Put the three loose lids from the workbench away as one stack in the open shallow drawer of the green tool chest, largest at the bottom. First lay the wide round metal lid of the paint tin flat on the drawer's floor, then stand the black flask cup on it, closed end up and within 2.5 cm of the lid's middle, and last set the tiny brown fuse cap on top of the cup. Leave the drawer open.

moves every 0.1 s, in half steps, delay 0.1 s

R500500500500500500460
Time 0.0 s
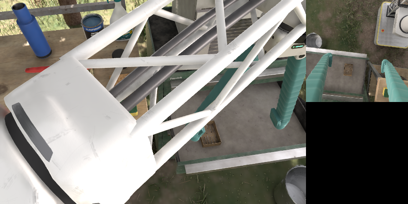C555 R546634323500600500401500485190e452553239

R492504505500500500460
R481508511498500499460
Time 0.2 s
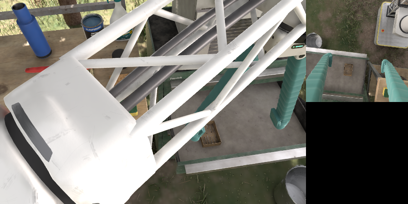C555 R546634324500600500401500485188e452553239

R459518523496500499460
R436528537494500498460
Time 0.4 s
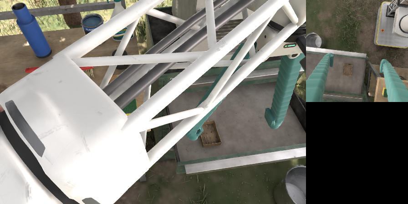C555 R542636326500600498401500485173e450553240

R418536545491500499460
R411538549493500500460
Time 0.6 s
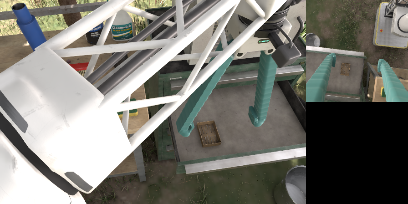C555 R533640331502600495401501486155e447552241

R410542551493500500460
R410542551493500500460
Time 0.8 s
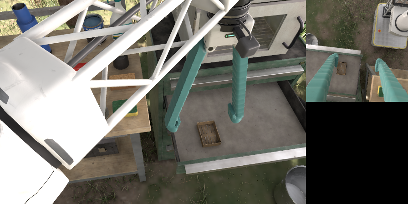C555 R524644336503600491401501485137e445552243

R409542553493500503460
R410542551493500503460
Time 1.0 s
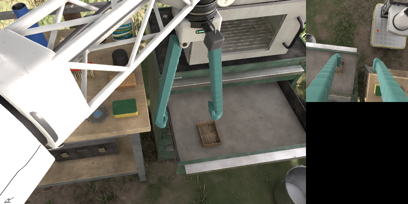C555 R514649342504599488401502485119e443553246

R408542550493500503460
R410542551492500502460
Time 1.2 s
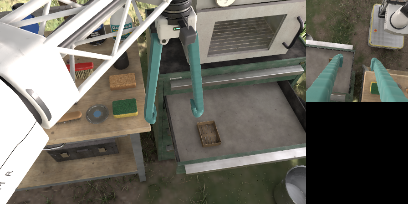C555 R505653347504599484401502485101e442553249

R410540551491500503460
R410542551491500503460
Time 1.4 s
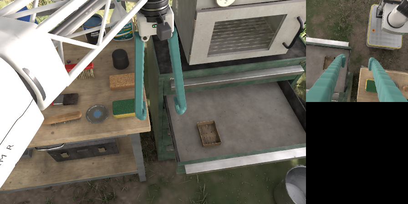C555 R495657353505598480401502485083e441554255

R410542551489500502460
R408542550489500502462
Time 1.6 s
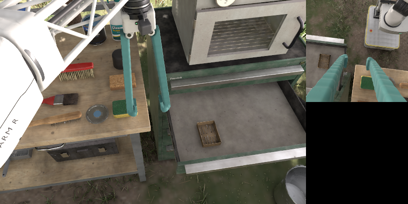C555 R486662358506597476401502485065e439556262

R409542553486500503500
R410540551486500503500
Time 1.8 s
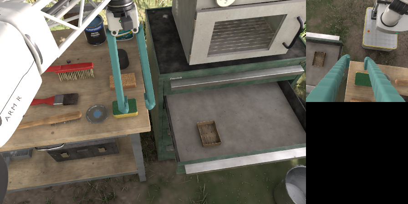C555 R476666364506595471401502484047e438558270

R411542552484502502500
R411542549486502500500
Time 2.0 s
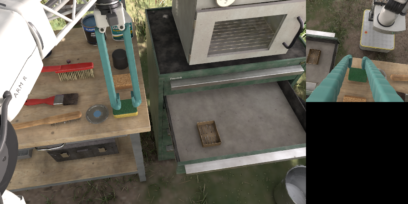C555 R466670369507593465401502484036e436562280

R410544551484500502500
R410542551483500501500
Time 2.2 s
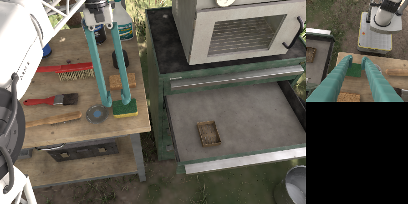C555 R457675375508591460401502484036e433566290

R412540550483502501500
R415538547483502501500
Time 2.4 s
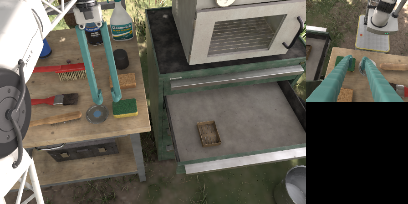C555 R447679381509588454401502484036e430572302

R433532537486502500500
R454524527490502501500
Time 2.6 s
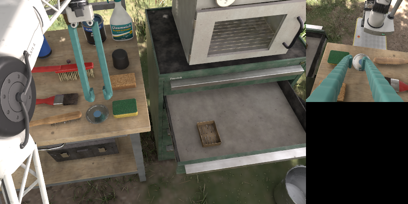C555 R439683385510585449401501484036e426578311

R477510514494502501500
hold
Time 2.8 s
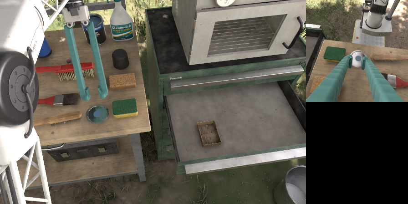C555 R436684387510584446401501484036e425580316

hold
R501500498501500503500
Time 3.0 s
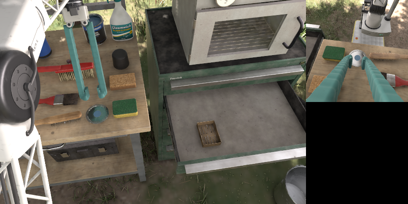C555 R436684387509584446401501485036e425581316

hold
R500502500
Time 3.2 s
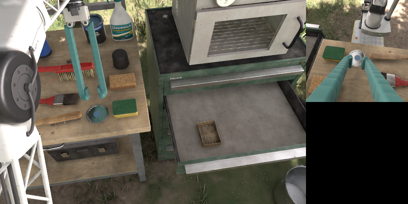C555 R436685387509584446401500484036e426580316

R500512500
R499528502
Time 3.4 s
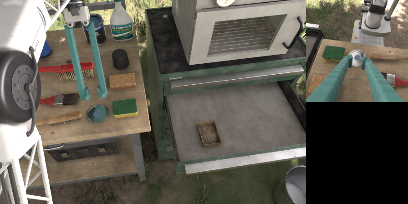C555 R436686387508584446401500484036e426581316

R497542501500502500500
R498548499
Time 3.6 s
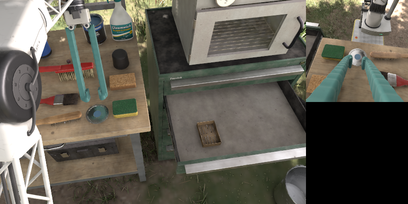C555 R436690387508584446401500485036e426581317

R500542493
R502530487
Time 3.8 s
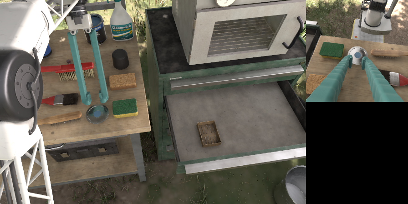C555 R436695386508584446401500485036e426582317

R505516470
R508504455
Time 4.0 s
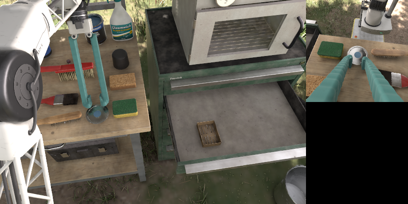C555 R437696384508584446401500485036e426580315

R507504445
R508504443
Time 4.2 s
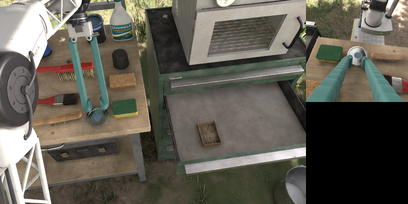C555 R437696379508584446401500485036e426577310

R509506442
R510506444
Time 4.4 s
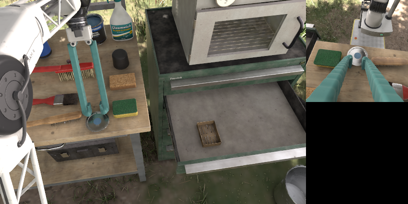C555 R438696373508584447401500485036e426573305

R507508452
R506508461
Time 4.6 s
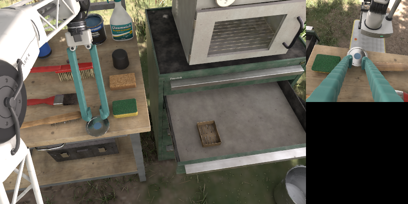C555 R439696368508584447401500485036e426571301

R505508470
R505508474
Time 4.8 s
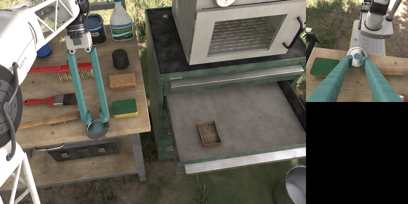C555 R439696365508584447401500485036e427570298

hold
hold
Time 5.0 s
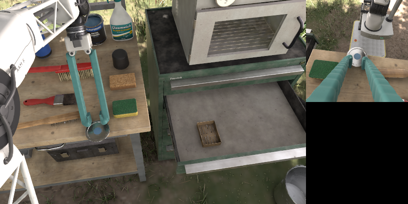C555 R439696364508584447401500485036e427569297

hold
R502508494
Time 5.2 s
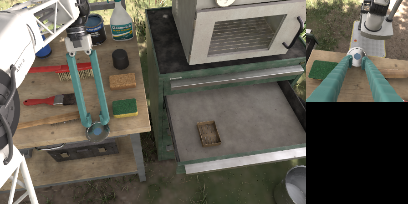C555 R439696364508584447401500485036e427569297

R503508492
R502508489
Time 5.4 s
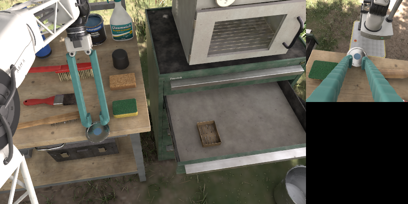C555 R439696364508584447401500485036e427569297

R502508489
hold
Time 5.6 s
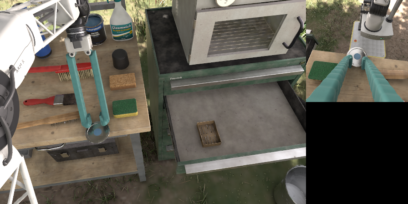C555 R439696363508584447401500485036e427569296

R502506494
R502498497
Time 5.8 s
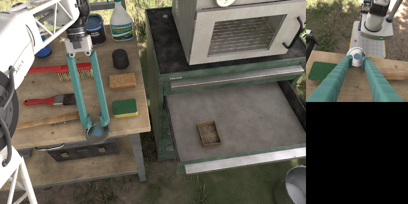C555 R439696363508584447401500485036e427569296

R502490497
R503488488
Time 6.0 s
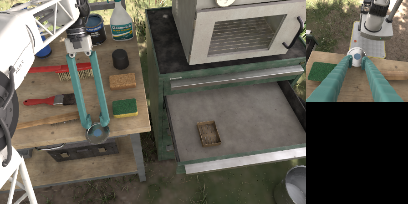C555 R440695362508584446401500485036e427569296

R505492474
R506498466
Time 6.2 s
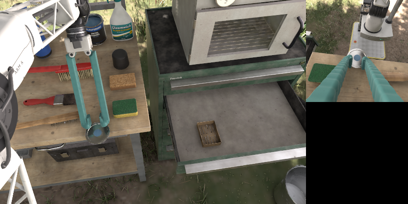C555 R440694360508584446401500485036e427567293

R506500466500500500540
R504500472500500500540
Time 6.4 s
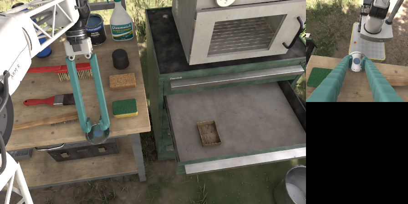C555 R441694356508584446401500485036e427566290

R504500476500500500540
R503502481500500500540
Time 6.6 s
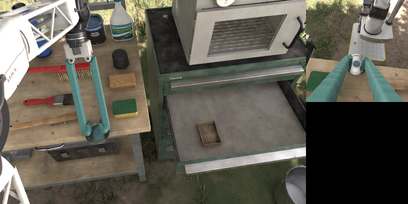C555 R441694353508584447401500485038e427565288

R503502481500500500540
R503502481498500499540
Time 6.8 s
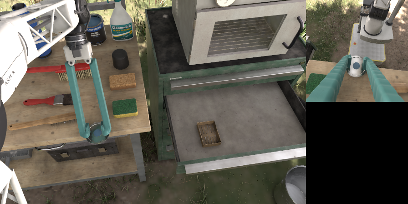C555 R441695351508584447401500485054e427564286

R503500481498500499540
R504500483500500500540
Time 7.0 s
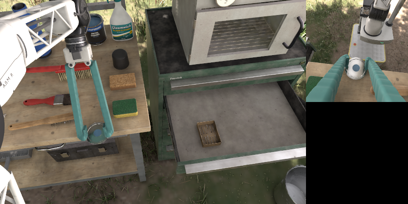C555 R441695349508584446401500485072e427563285

R504500483500500500538
R502502489
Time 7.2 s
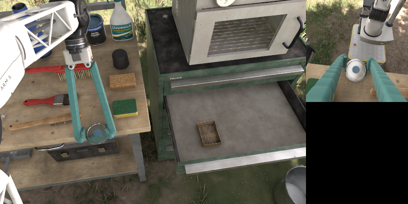C555 R442695347508584446401500485090e427563283

hold
hold
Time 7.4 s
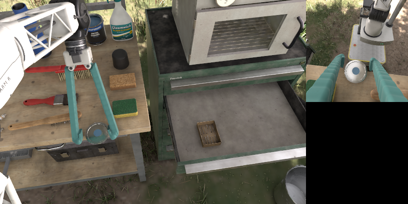C555 R442695347508584446401500485108e427563283

hold
hold
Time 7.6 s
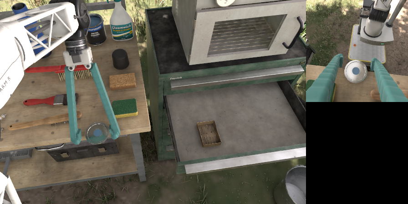C555 R442695347508584446401500485110e427563283

R500506500
R500514500
R500518500
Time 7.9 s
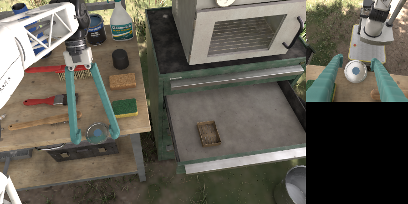C555 R442696347508584446401500485110e427563284

R500520500
R500520500
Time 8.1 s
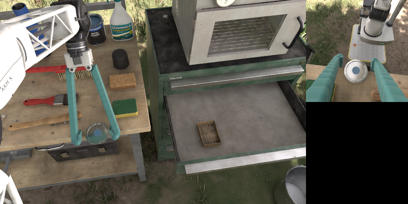C555 R442698347508584446401500485110e427563285

R500516500
R500508500
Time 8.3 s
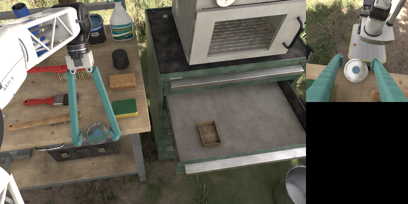C555 R442700347508584446401500485110e428564285

hold
R498500499502500501482
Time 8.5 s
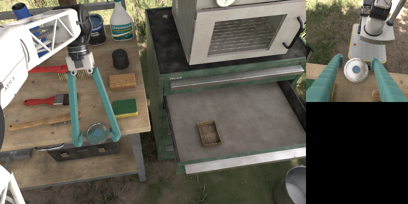C555 R442701347508584446401500485110e428564285

hold
hold
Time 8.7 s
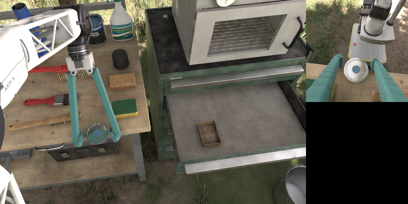C555 R442701347508584446401500485110e428563285

hold
hold
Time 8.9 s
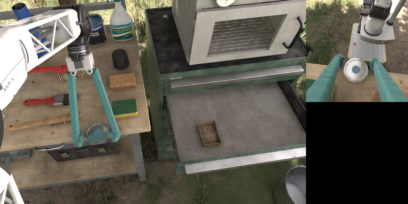C555 R442701347508584446401500485098e428563285

hold
hold
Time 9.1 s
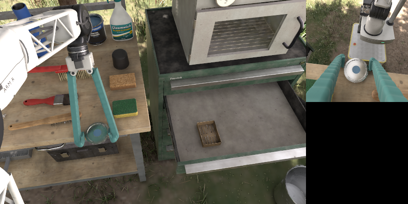C555 R442701347508584446401500485095e428563285

hold
R500484500
R503466502
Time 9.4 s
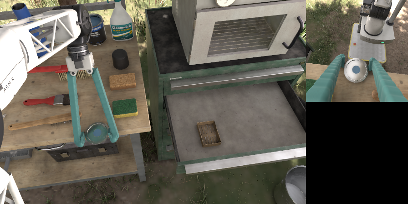C555 R442700347508584446401500485095e428563284

R514442511500494500500
R528428523498484499500
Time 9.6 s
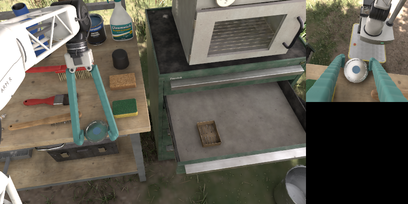C555 R443694348508584447401500484095e428562283

R550430533498474499500
R573444538498466499500
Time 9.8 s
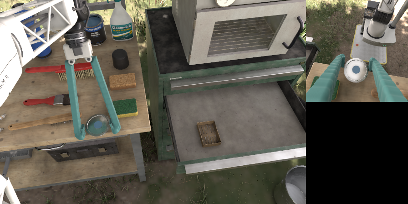C555 R448686351513585448403500475095e428562282

R591468536498462499500
R603488529498460496500
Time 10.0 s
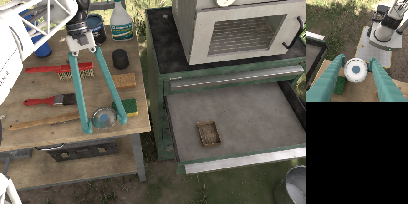C555 R457682355518585450407498463095e429563283

R610498526499460494500
R611500524501460496500
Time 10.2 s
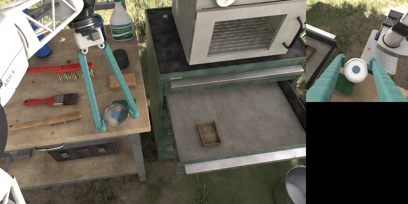C555 R468682358525584452413498451095e430563283

R611500524502458497500
R611500524502458497500
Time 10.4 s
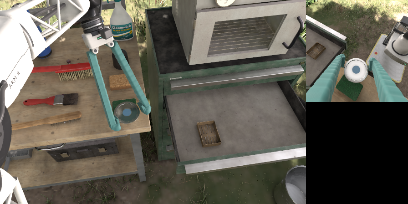C555 R480682360532584456421498439095e432562282

R611504524502460497500
R612508525501460496500
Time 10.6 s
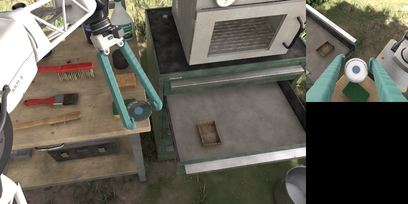C555 R492682362537584461430498429095e434562280

R612510525502460494500
R612514523502462494500
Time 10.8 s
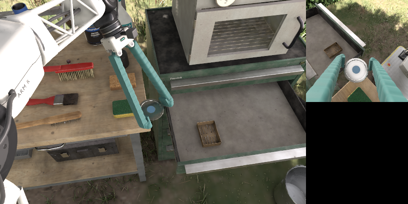C555 R504683365543584466440498420095e436561278

R611520524503464495500
R611526524501464496500
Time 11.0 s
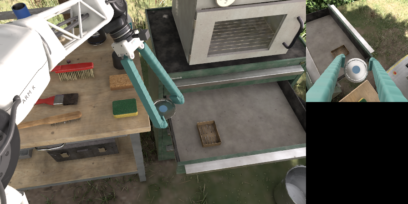C555 R515685367547584472451499413095e438560276

R610532521502466494500
R606536521502468494500
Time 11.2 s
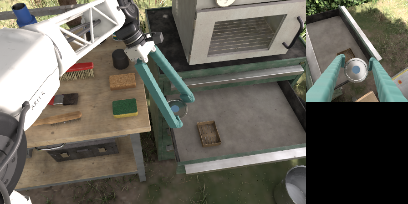C555 R527688369551583477461499408095e441560275

R604540520502470494500
R604544520500472493500
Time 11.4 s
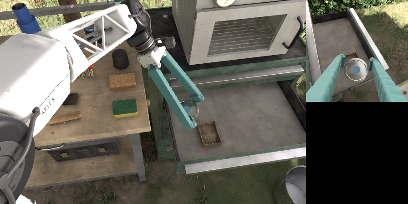C555 R538692371554583483471499404095e444560275

R604550520501474491500
R600554519501474491500
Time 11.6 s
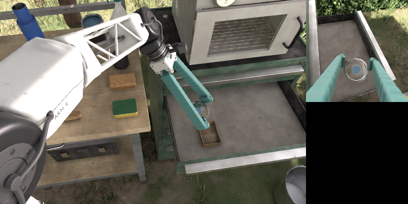C555 R549697373557581487480499402095e447561276

R598554518503474492500
R599554517503476492500
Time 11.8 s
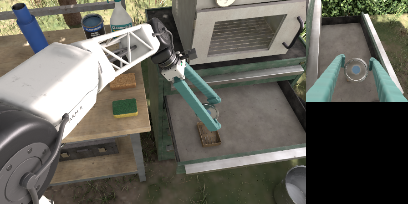C555 R559703375560580492488499401095e451562277

R599556517503476492500
R598558518501476491500
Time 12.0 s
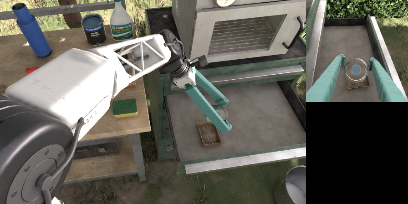C555 R570708377561579497496500400095e455564278

R598556518501476491500
R594560516503478492500
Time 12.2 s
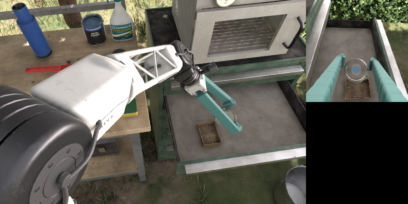C555 R580714379563577502505499400095e460565280

R584572514504482491500
R569582511502486489500
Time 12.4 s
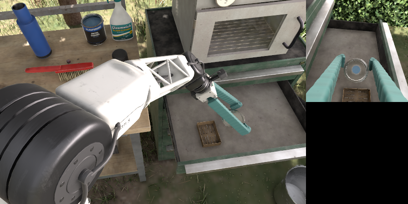C555 R590721380565576507511500401095e466568282

R547586509502492487500
R528576504502498489500
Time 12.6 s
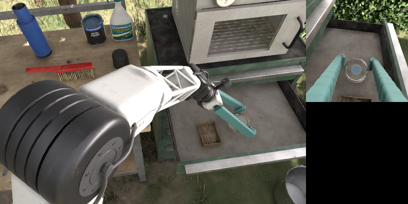C555 R595730381568573510514500401095e470571287

R512554503503500492500
R507534500
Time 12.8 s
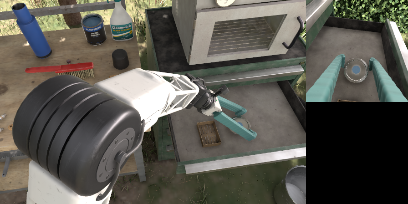C555 R597736382570571510514500401095e473574291

R503520499
R501516498499500502513
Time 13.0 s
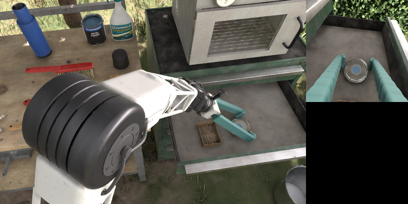C555 R597738382570570510514500401095e474575293

R498510499
hold
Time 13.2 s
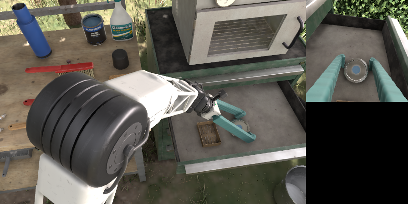C555 R597739382570571510514500401096e474575293

hold
hold
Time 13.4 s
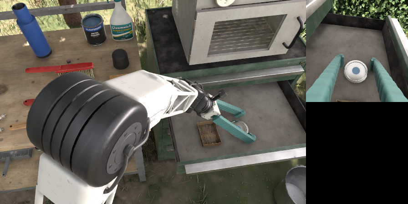C555 R597739382570571510514500401108e474575293

hold
hold
R500502500
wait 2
R498486499501500503500
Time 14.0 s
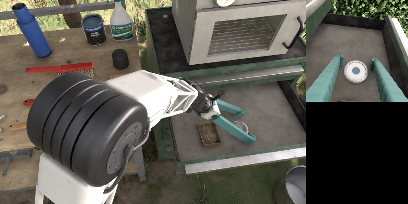C555 R597739382570571510514500401108e474575293

R496468499499500504500
R489438498498500511500
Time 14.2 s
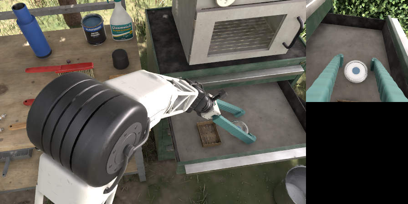C555 R597738381569571510514500401108e473574291

R484416499497500515500
R467402495499504521500
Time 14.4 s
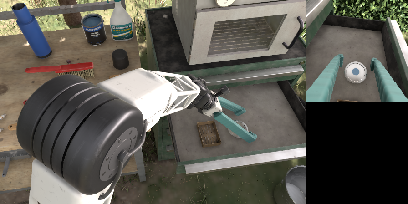C555 R596730381566574509514500401108e471570286

R447408494497506522492
R423420493497508522500
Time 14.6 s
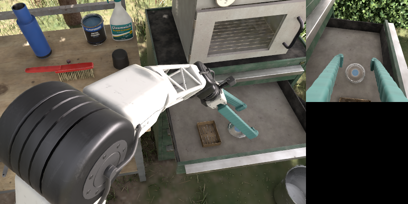C555 R592720381561579508512500401108e467567280

R409432493497510519500
R400442492497512519500
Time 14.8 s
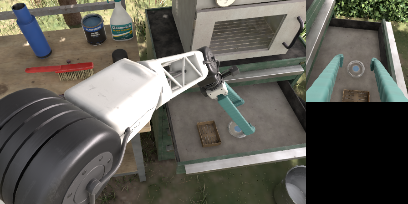C555 R583712380555584506510501400103e463565277

R399448490497514519500
R398450491499514521500
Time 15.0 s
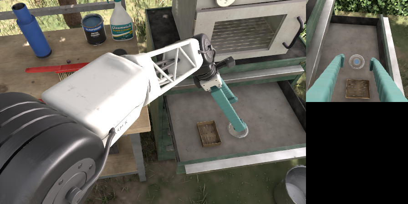C555 R573706380550587503505501400100e459563274

R397450490499514521500
R398448488499514521500
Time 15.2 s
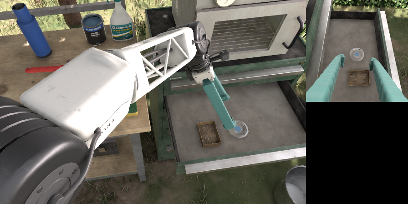C555 R562700379544590501500501400100e456561272

R398448488499514523500
R398450488499514523500
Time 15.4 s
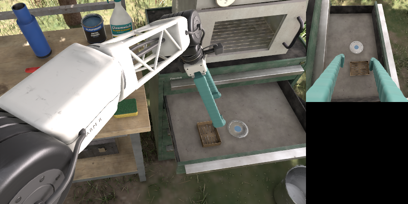C555 R551695378538593499496501400100e453560269

R398450491500514522500
R397450493500516522500
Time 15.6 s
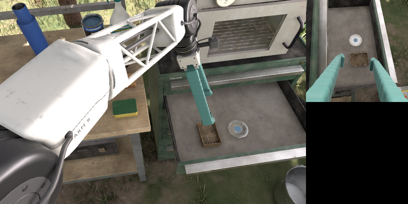C555 R540689377531595498491501400100e450559267

R398450496500516522500
R397456505501516520500
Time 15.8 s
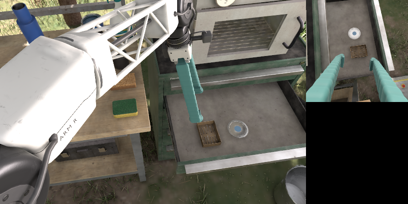C555 R529684377524597498486501401100e448558265

R399456513502518518500
R400462526502522518500
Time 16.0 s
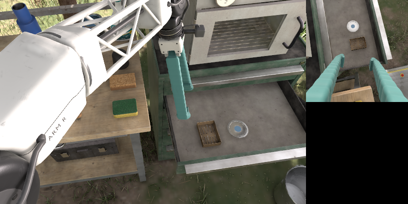C555 R518679378518598498480502402100e446557264

R401468538501522517500
R404476552502524516500
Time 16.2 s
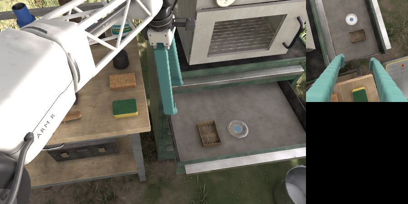C555 R507675381513599498473502404100e445558266

R409484563503526514500
R415490571502526511500
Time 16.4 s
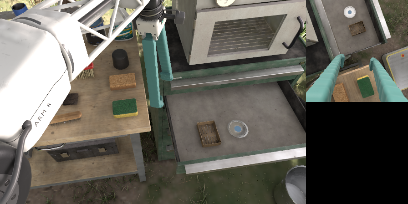C555 R497672387508600498464501407100e444559270

R423496581502526508500
R428500589503526507500
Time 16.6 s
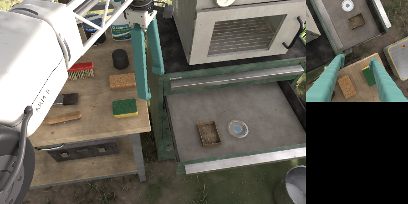C555 R488671395505600498456501410100e443561277

R436506592503526507500
R439508594502526504500
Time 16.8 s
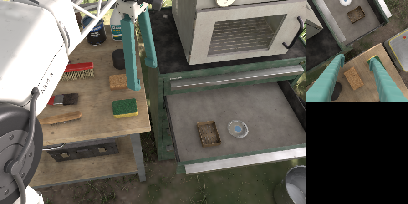C555 R481671405504600498448500415100e443564285

R441508595502526504500
R438506596504524505500
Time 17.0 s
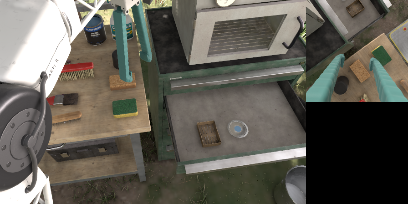C555 R475672415503600498440500420100e442569294

R441508595504524505500
R440508592505524503500
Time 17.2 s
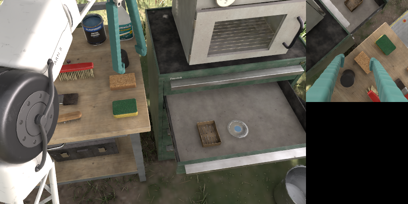C555 R468672425502600498433500426100e441574303

R444508586503522502500
R458504565503518502500
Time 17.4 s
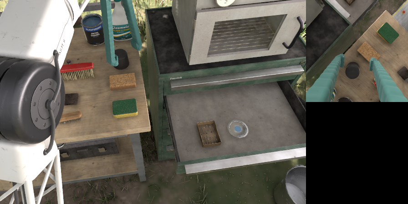C555 R462673435501600499426500432100e439579312

R474504543503512502500
R488498518
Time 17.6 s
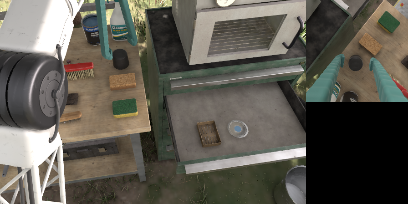C555 R458674441501600499422500437100e438582316

hold
R500500500
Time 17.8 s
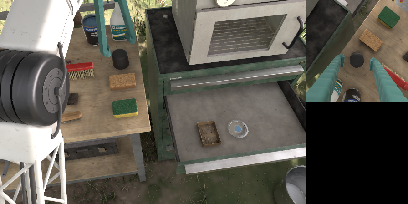C555 R457674443501600500422500438100e438582316

hold
hold
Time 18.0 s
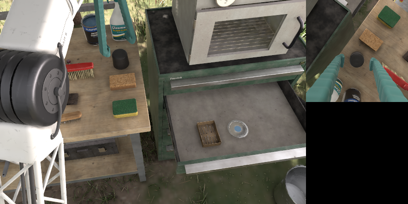C555 R457673443500600500422500438100e439581316

R498510503
R497524505
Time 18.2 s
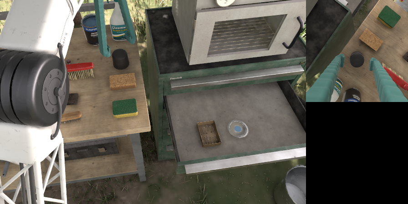C555 R457674443500600500422500438100e439581316

R497548505
R498562503
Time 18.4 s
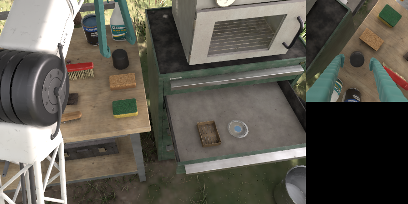C555 R457677444500600500422500438100e438582317

R499564502
R500554500500500500480
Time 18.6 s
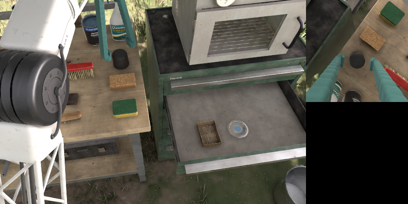C555 R456684444500600500422500438100e438582317

R500540500
R500528500
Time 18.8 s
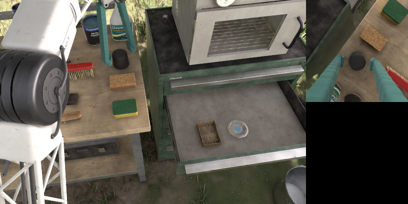C555 R456690444500600500422500438100e438582317

R498512499
R498504499
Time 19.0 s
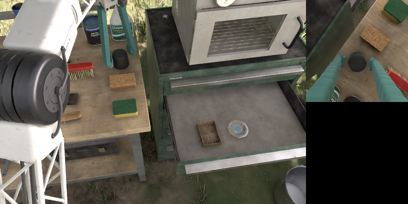C555 R456692444500600500422500438087e438582317

hold
R500500500500500500487
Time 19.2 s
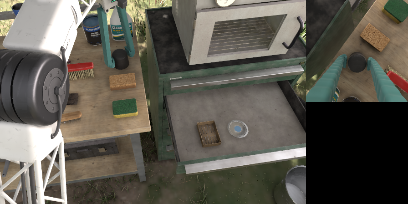C555 R456692444500600500422500438080e438582317

hold
hold
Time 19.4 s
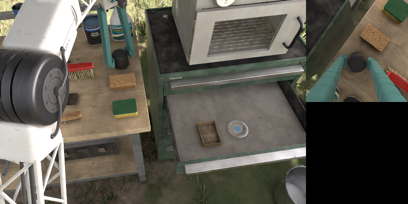C555 R456693444500600500422500438073e438582317

hold
hold
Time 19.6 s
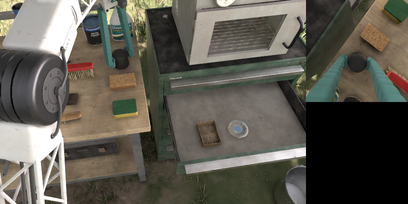C555 R456693444500600500422500438072e438582317

hold
R500484500
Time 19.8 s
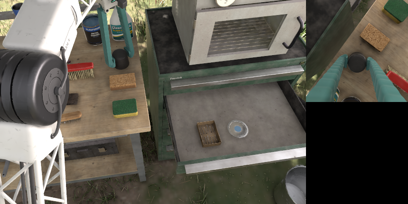C555 R456693444500600500422500438072e438582317

R501464498
R503434495
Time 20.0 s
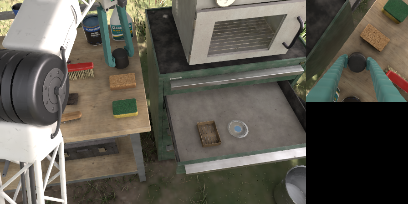C555 R456689444500600500422500438072e438582316

R507412490
R520410470
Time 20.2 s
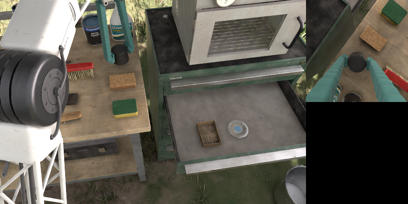C555 R457680443500600500422500438072e438581315

R536426445
R550452423
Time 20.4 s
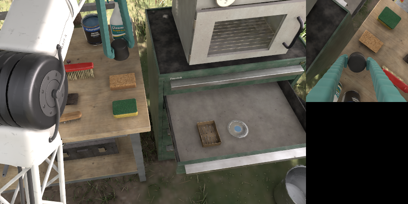C555 R460672438500600500422500438072e440578311

R559478409
R562496404
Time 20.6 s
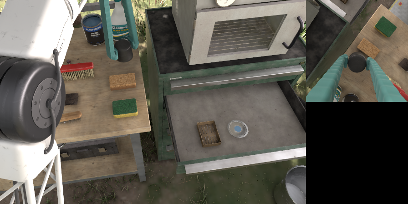C555 R466669428499600501422500438072e442572301

R563498403
R562498402
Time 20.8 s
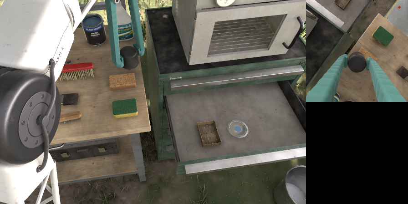C555 R473669418499600501422500438072e443568292

R562498402
R565500407
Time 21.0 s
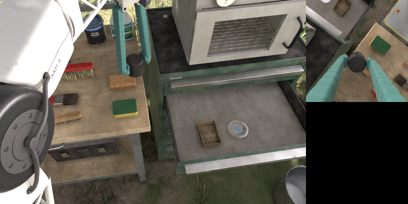C555 R479669407499600501422500438072e444564283

R569504409
R574508415
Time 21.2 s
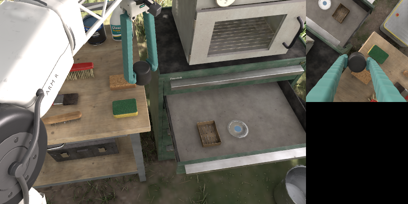C555 R487670397499600501422500438072e445561275

R580512421
R587518432
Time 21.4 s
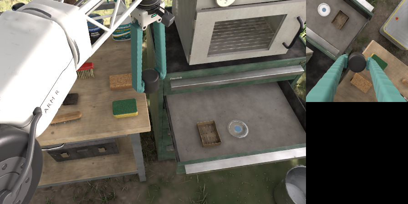C555 R495671389499600501422500438072e447559269

R593524441
R600530453
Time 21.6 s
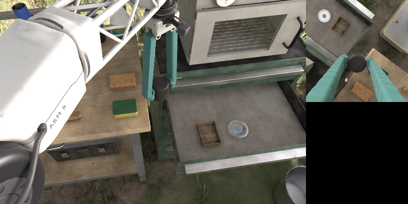C555 R505674382499600501422499438072e449558266

R602534464
R605540478
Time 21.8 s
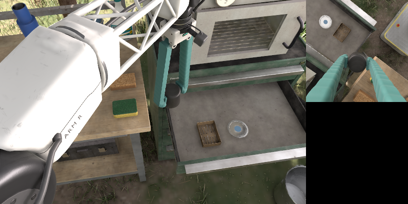C555 R516677378498600501422499438072e454559266

R605544489
R604546498
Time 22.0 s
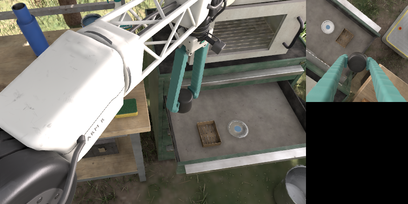C555 R527682376498600500422499438072e459561269

R604548505
R604546508
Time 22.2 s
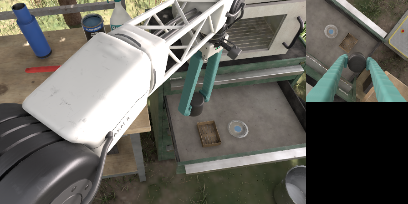C555 R538687377498600500422499438072e466564273

R602548509
R602548509
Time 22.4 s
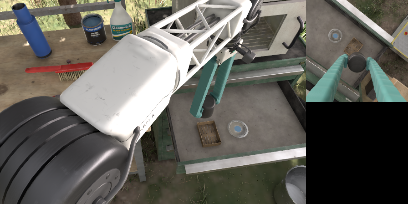C555 R549692377498600500422499438072e472567277

R603548507
R604548508
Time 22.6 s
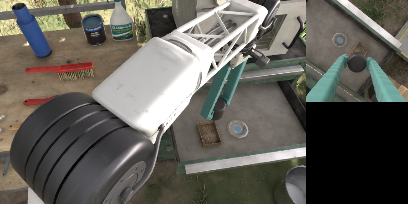C555 R560697378499600499422499438072e480571281

R603548510
R601552510
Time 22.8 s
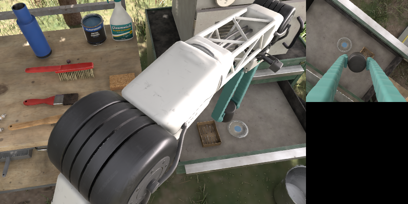C555 R571702379498600500422498438072e487576285

R594558509
R577576507
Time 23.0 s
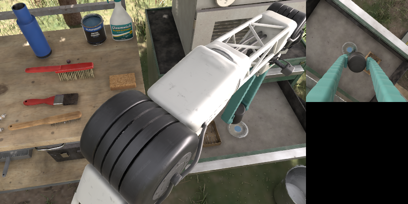C555 R581708380498600499422498438072e495581289

R556590505
R531594504
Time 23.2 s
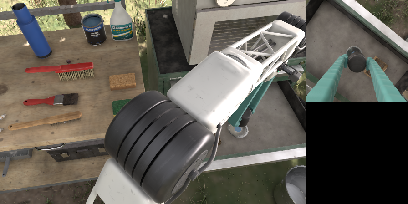C555 R588718380499600499422499438072e500586292

R516588501
R506566499
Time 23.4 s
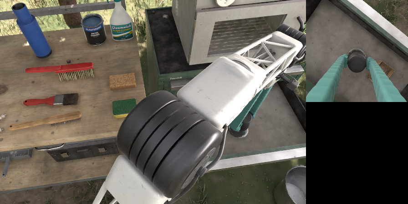C555 R590728380499600499422499438072e503588293

R503542499
R500522500
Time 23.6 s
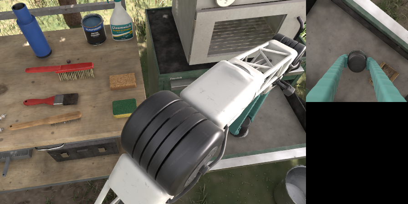C555 R590733380500600500422500438072e503589294

R500516500
hold
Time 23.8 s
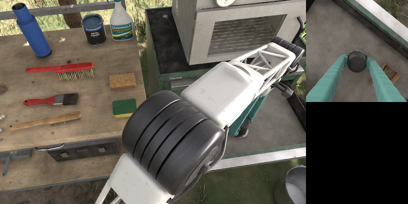C555 R590734380500600500422500438072e504589294

hold
R500504500500500500519
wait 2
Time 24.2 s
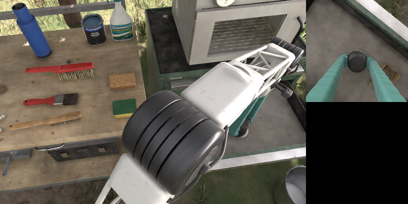C555 R590734380500600500422500438072e504589294

hold
hold
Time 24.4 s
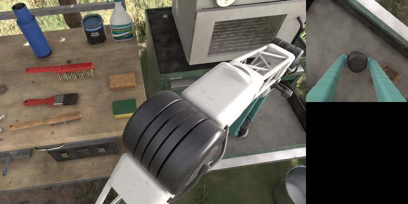C555 R590735381500600500422500438084e504589294

hold
R498496499
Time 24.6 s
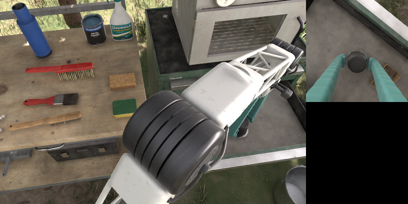C555 R590735380500600500422500438091e504589294

R498484499
R500466500
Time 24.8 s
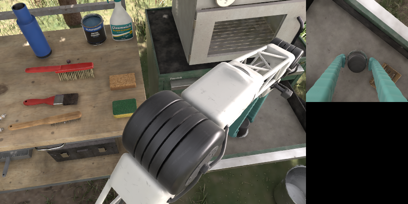C555 R590734380500600500422500438091e503589294

R500438500
R497414501
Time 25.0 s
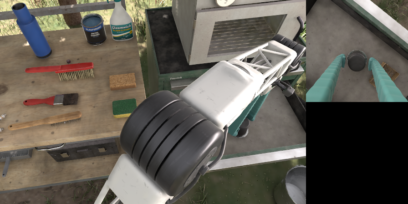C555 R590728380500600500422500438091e502588293

R484400499
R465402499500500500460
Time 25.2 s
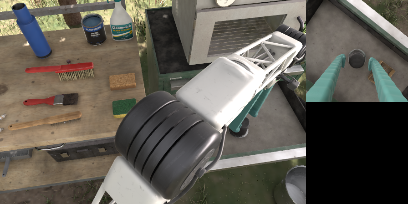C555 R589718380500600500422500438091e500585291

R437418495500500500460
R414438492499500502460
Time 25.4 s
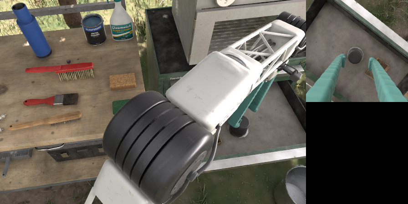C555 R583708380501600500422501438091e494581288

R401448491
R398450491
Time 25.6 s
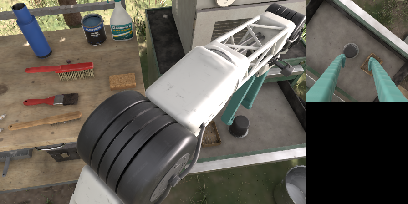C555 R573703379501600500422501438088e487576284

R398450491501500503460
R400452492501500503460
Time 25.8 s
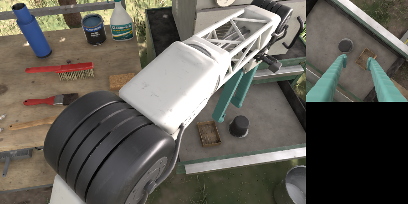C555 R562698378501600500422501438072e479571280

R400450492499500504464
R400452492
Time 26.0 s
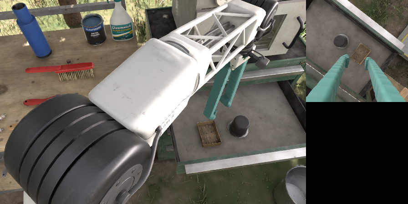C555 R551692378501600501422502438054e472567276

R399452490
R398450491
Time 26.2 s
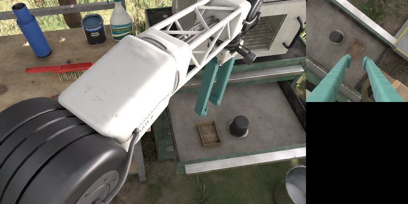C555 R540687377501600501422501438040e465564272

R399452494
R398454498
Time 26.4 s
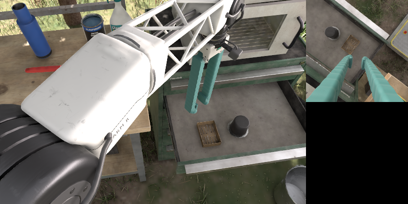C555 R530682376501600501422501438036e459561268

R396458502
R396462509
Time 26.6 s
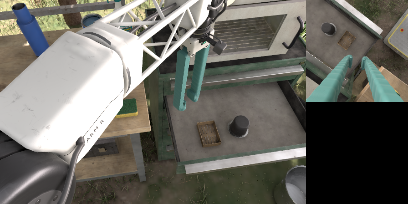C555 R519678376501600500422501438036e453559265

R396466516
R396470521
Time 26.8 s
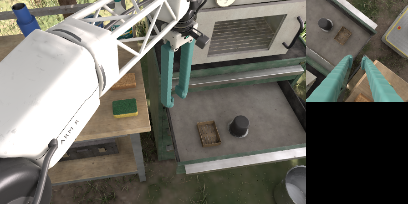C555 R508674378501600500422501438036e449557263

R396474528
R396478535
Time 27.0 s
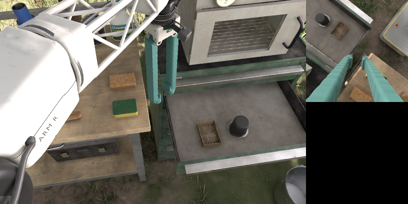C555 R496671381501600500422501438036e445557263

R399484542
R400488544
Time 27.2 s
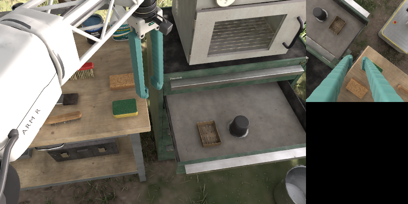C555 R485669385502600500422501438036e441557264

R401494553
R404496557
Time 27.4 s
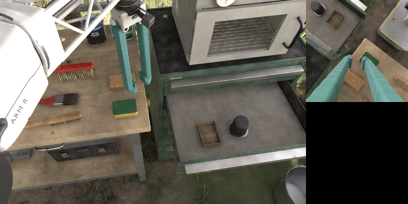C555 R475668391501600500422501438036e439557267

R407498559
R407500559
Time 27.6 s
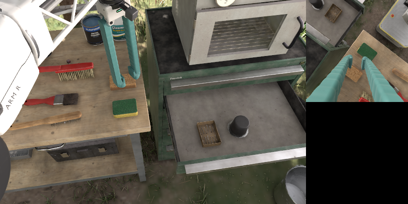C555 R465668397501600500422501438036e436559272

R408502562
R406502563
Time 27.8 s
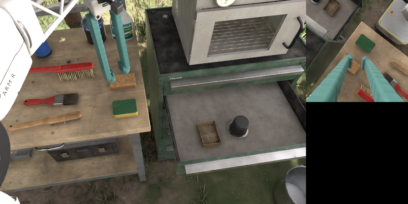C555 R455668404501600500422501438036e434560277

R408500562
R406500560
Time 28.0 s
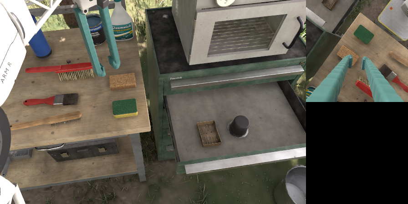C555 R445668410501600499422501438036e431563283

R406500560
R406502560
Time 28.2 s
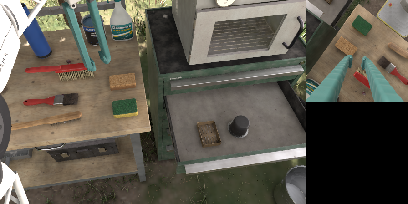C555 R435668417501600500422501438036e428565289

R409500560
R408500562
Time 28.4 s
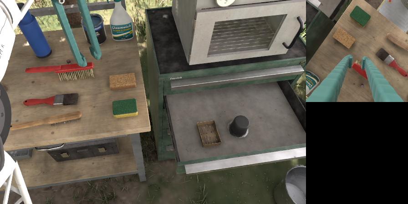C555 R425668424501600500422501438036e424568295

R406502560
R406504560
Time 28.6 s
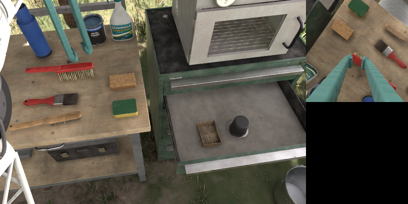C555 R415668430501600500422500438036e420572302

R412512558
R420528553
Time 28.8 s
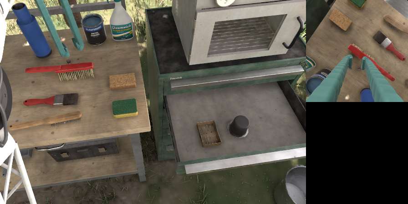C555 R406669437501600500422501438036e416576309

R442552538
R464572522
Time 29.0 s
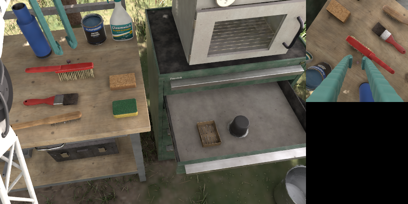C555 R399674441501600499422500438036e413580314

R485564509
R496544502
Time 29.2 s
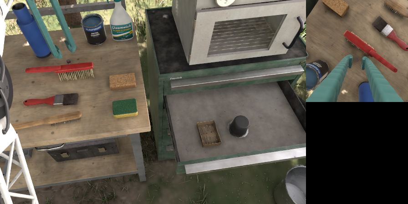C555 R397682442501600499422500438036e412581315

R503520499
hold
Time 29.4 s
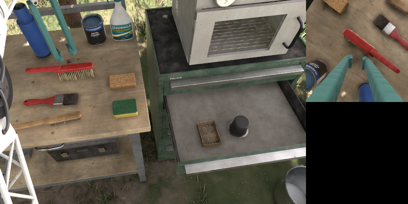C555 R397684442500600500422500438036e412580315

hold
hold
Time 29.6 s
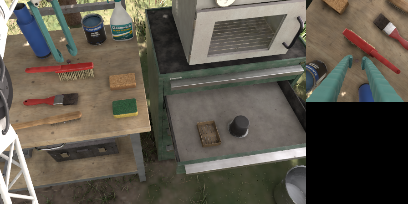C555 R397684442500600500422500438036e412580314

hold
R495514504
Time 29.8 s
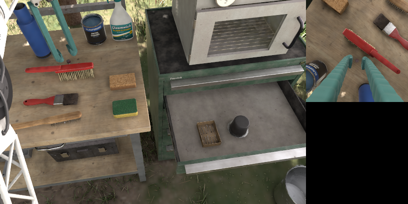C555 R397684442500600500422500438036e412580314

R494528506
R495540504
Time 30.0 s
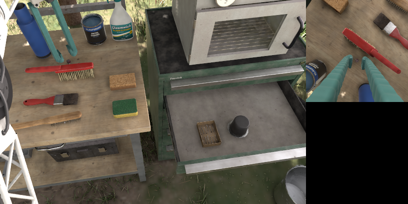C555 R396687443500600500422500438036e412580315

R499540502
R499538502
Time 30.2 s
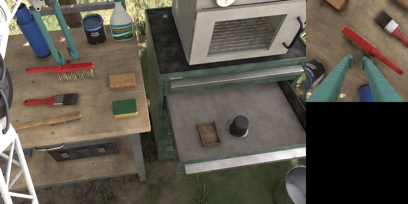C555 R396692443500600500422500438036e412581316

R500528500
R500514500
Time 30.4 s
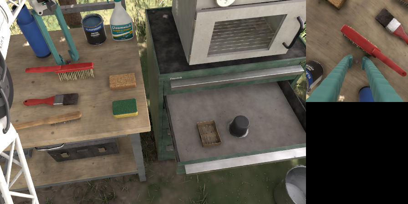C555 R396695443500600500422500438036e412581316

hold
hold
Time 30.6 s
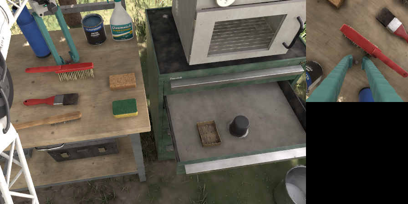C555 R396695443500600500422500438036e412581316

R501500498500500500477
hold
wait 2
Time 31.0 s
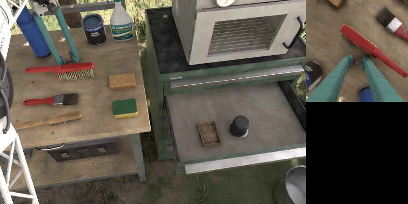C555 R396695443500600500422500438034e412581316

hold
hold
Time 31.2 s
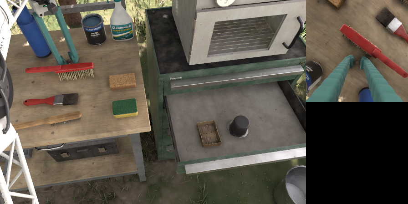C555 R396695443500600500422500438018e412581316

hold
hold
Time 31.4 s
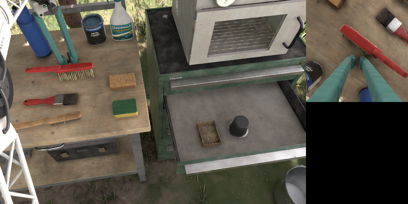C555 R396695443500600500422500438015e412581316

R500484500
R500464500
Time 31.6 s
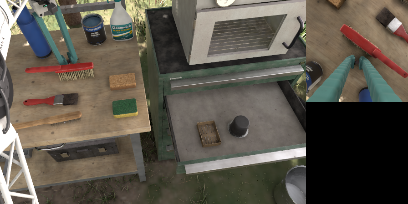C555 R396694443500600500422500438015e412581316

R500434500
R504412498
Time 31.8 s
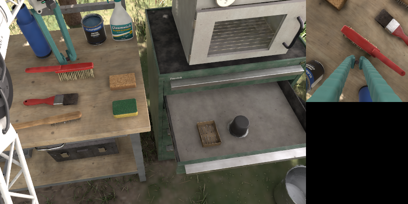C555 R396688443500600500422500438015e412581315

R519400489
R537408476
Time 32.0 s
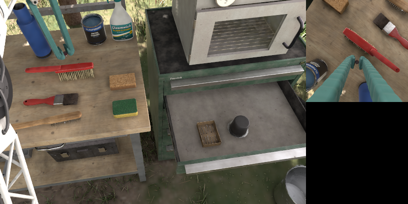C555 R398677442500600501422500438015e413580314

R562434459
R581464445
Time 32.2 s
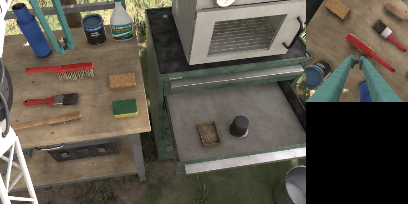C555 R404670438500600501422500438015e416577310

R594486440
R595494438
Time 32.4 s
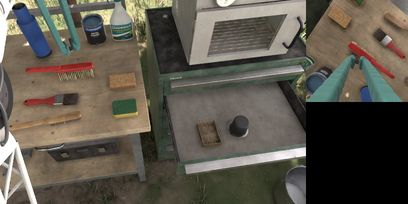C555 R414668432499600501422500438015e420572303

R597500439
R596500436
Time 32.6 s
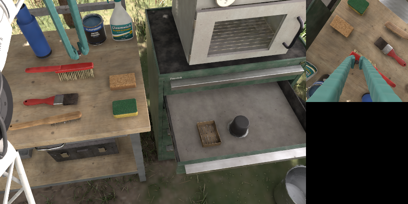C555 R424668425498600501422499438015e425568296

R596500436
R596498436
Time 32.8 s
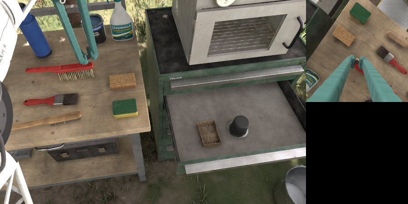C555 R434668418498600501422499438015e428565289

R595498438
R595500438
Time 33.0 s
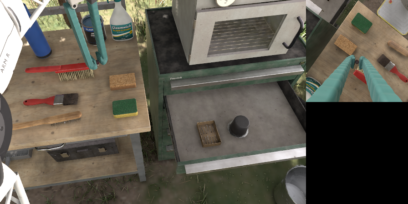C555 R444668412498600501422499438015e432563283

R595500438
R595498438
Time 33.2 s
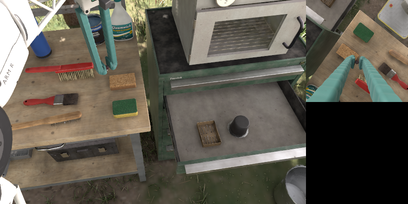C555 R454668405498600501422499438015e435560277

R595498438
R595500438
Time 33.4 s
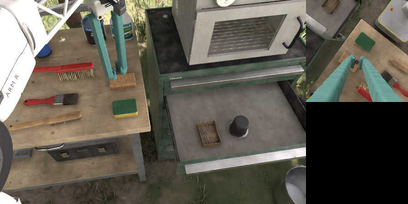C555 R464668398498600501422499438015e437559272

R597502439
R599504443
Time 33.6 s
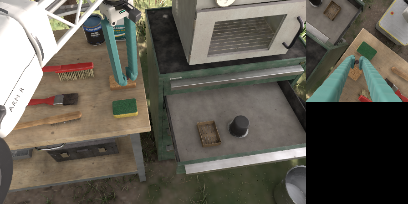C555 R474668391498600501422499438015e440557267

R602508449
R605512456
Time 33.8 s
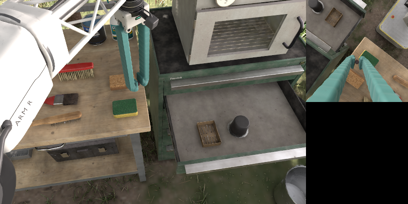C555 R485669386498600501422499438015e442557264

R606518462
R607520467
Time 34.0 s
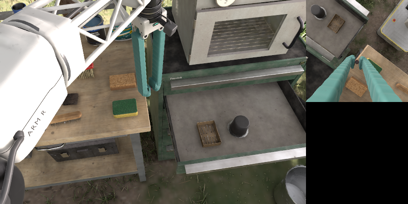C555 R496671381498600501422499438015e446557263

R607524474
R607528482
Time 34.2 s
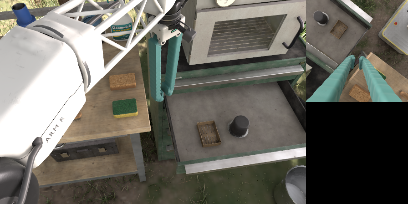C555 R508673378498600501422499438015e450558264

R609532487
R609536494
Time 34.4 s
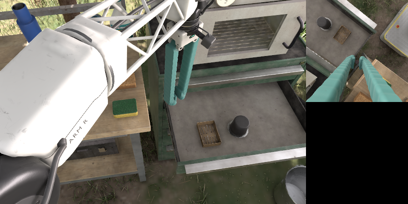C555 R519676376498600501422499438015e455559266

R607540500499500494500
R607542505
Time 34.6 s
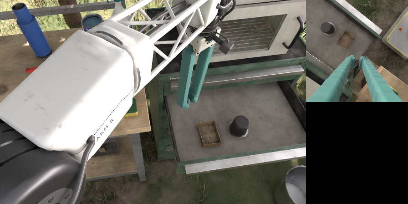C555 R531680376498600500422499438015e461562270

R604544508
R606544509
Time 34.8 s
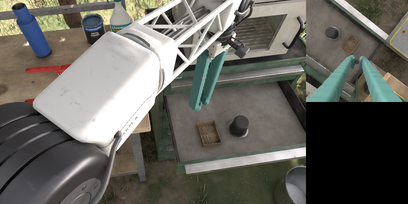C555 R542685377498600500422499438015e468565274

R606542509
R606542509
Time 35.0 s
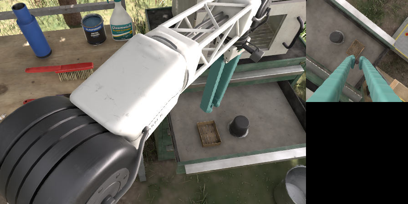C555 R554690377498600500422499438015e475569278

R604544508
R604544508
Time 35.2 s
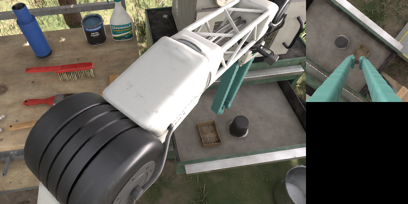C555 R565694378498600500422499438015e483573282

R603544510
R602548509
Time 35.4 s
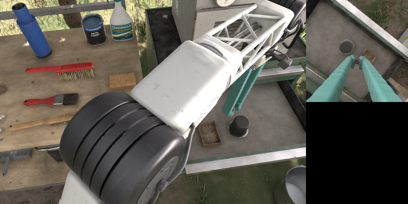C555 R576699379498600500422499438015e490578286

R583564508
R561580506
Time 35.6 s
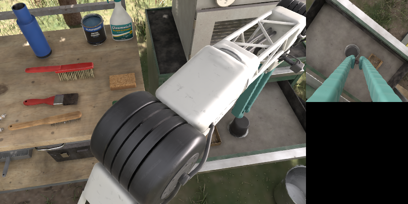C555 R585705380498600500422499438015e498583289

R533578505
R516562501
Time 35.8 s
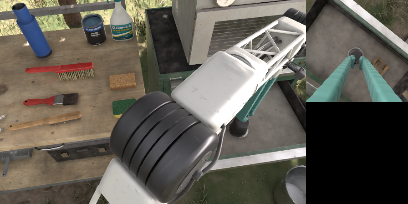C555 R590714380499600500422499438015e501586291

R504536501
R500520500
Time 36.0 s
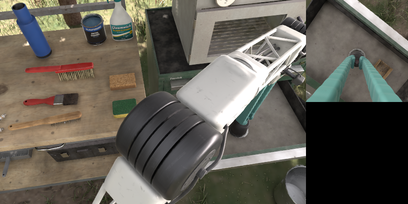C555 R590719380499600500422499438015e502587292

R498512499
R500510500
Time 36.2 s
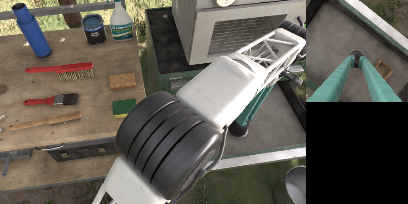C555 R590721380500600500422500438015e501586292

hold
hold
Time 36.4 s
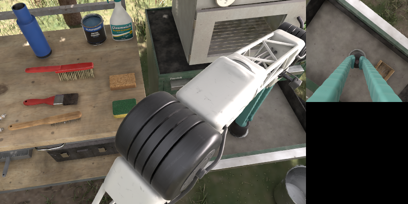C555 R590721380500600500422500438015e501586292

R498502499500500500521
hold
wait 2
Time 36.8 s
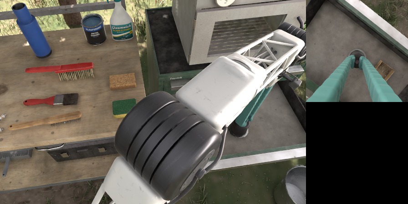C555 R590721380500600500422500438015e501586292

hold
R500500500
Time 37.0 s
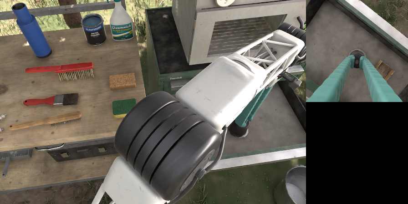C555 R590721380500600500422500438026e501586292

hold
hold
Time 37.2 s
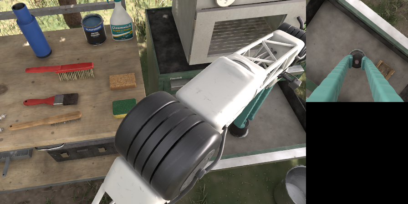C555 R590721380500600500422500438036e501586292

R500492500
R500482500
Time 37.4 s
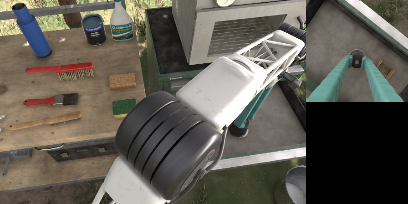C555 R590721380500600500422500438036e501586292

R498470499
R498462499
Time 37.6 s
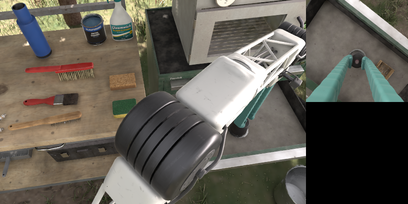C555 R590719380500600500422500438036e501586291

R499454502500500500540
R500448500500500500540
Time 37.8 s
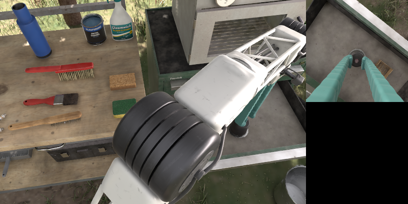C555 R590715380500600500422500438036e500585291

R500434500500500500540
R500414500500500500540
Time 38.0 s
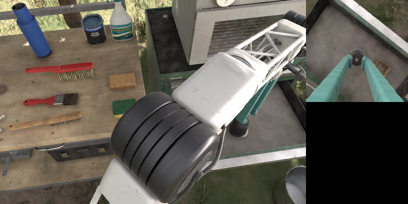C555 R590709380500600500422500438038e499584290

R500404500500500500538
R500406500
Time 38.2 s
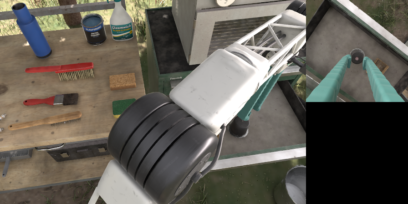C555 R590699380500600501422501438054e499583289

R498422499
R498446499
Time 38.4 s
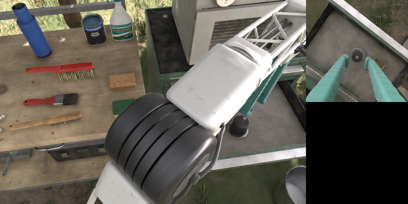C555 R590689380501600501422501438072e498583289

R500470500
hold
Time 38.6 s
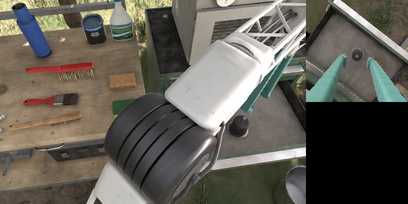C555 R590684380501600501422501438080e499583289

hold
hold
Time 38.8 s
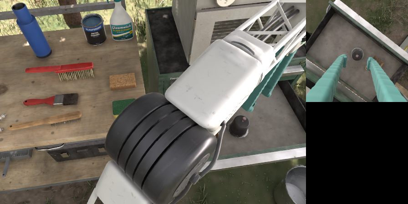C555 R590684380500600500422501438080e499584289

hold
hold
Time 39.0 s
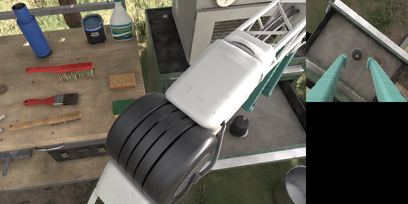C555 R590684380500600500422501438080e499584289

hold
hold
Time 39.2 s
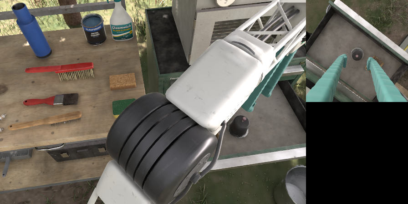C555 R590684380500600500422500438080e499584289

hold
hold
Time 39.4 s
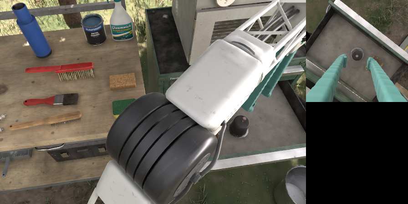C555 R590684380500600500422500438080e499584289

hold
hold
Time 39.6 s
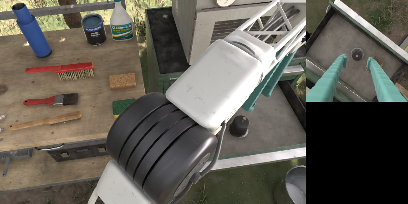C555 R590684380500600500422500438080e499584289

done
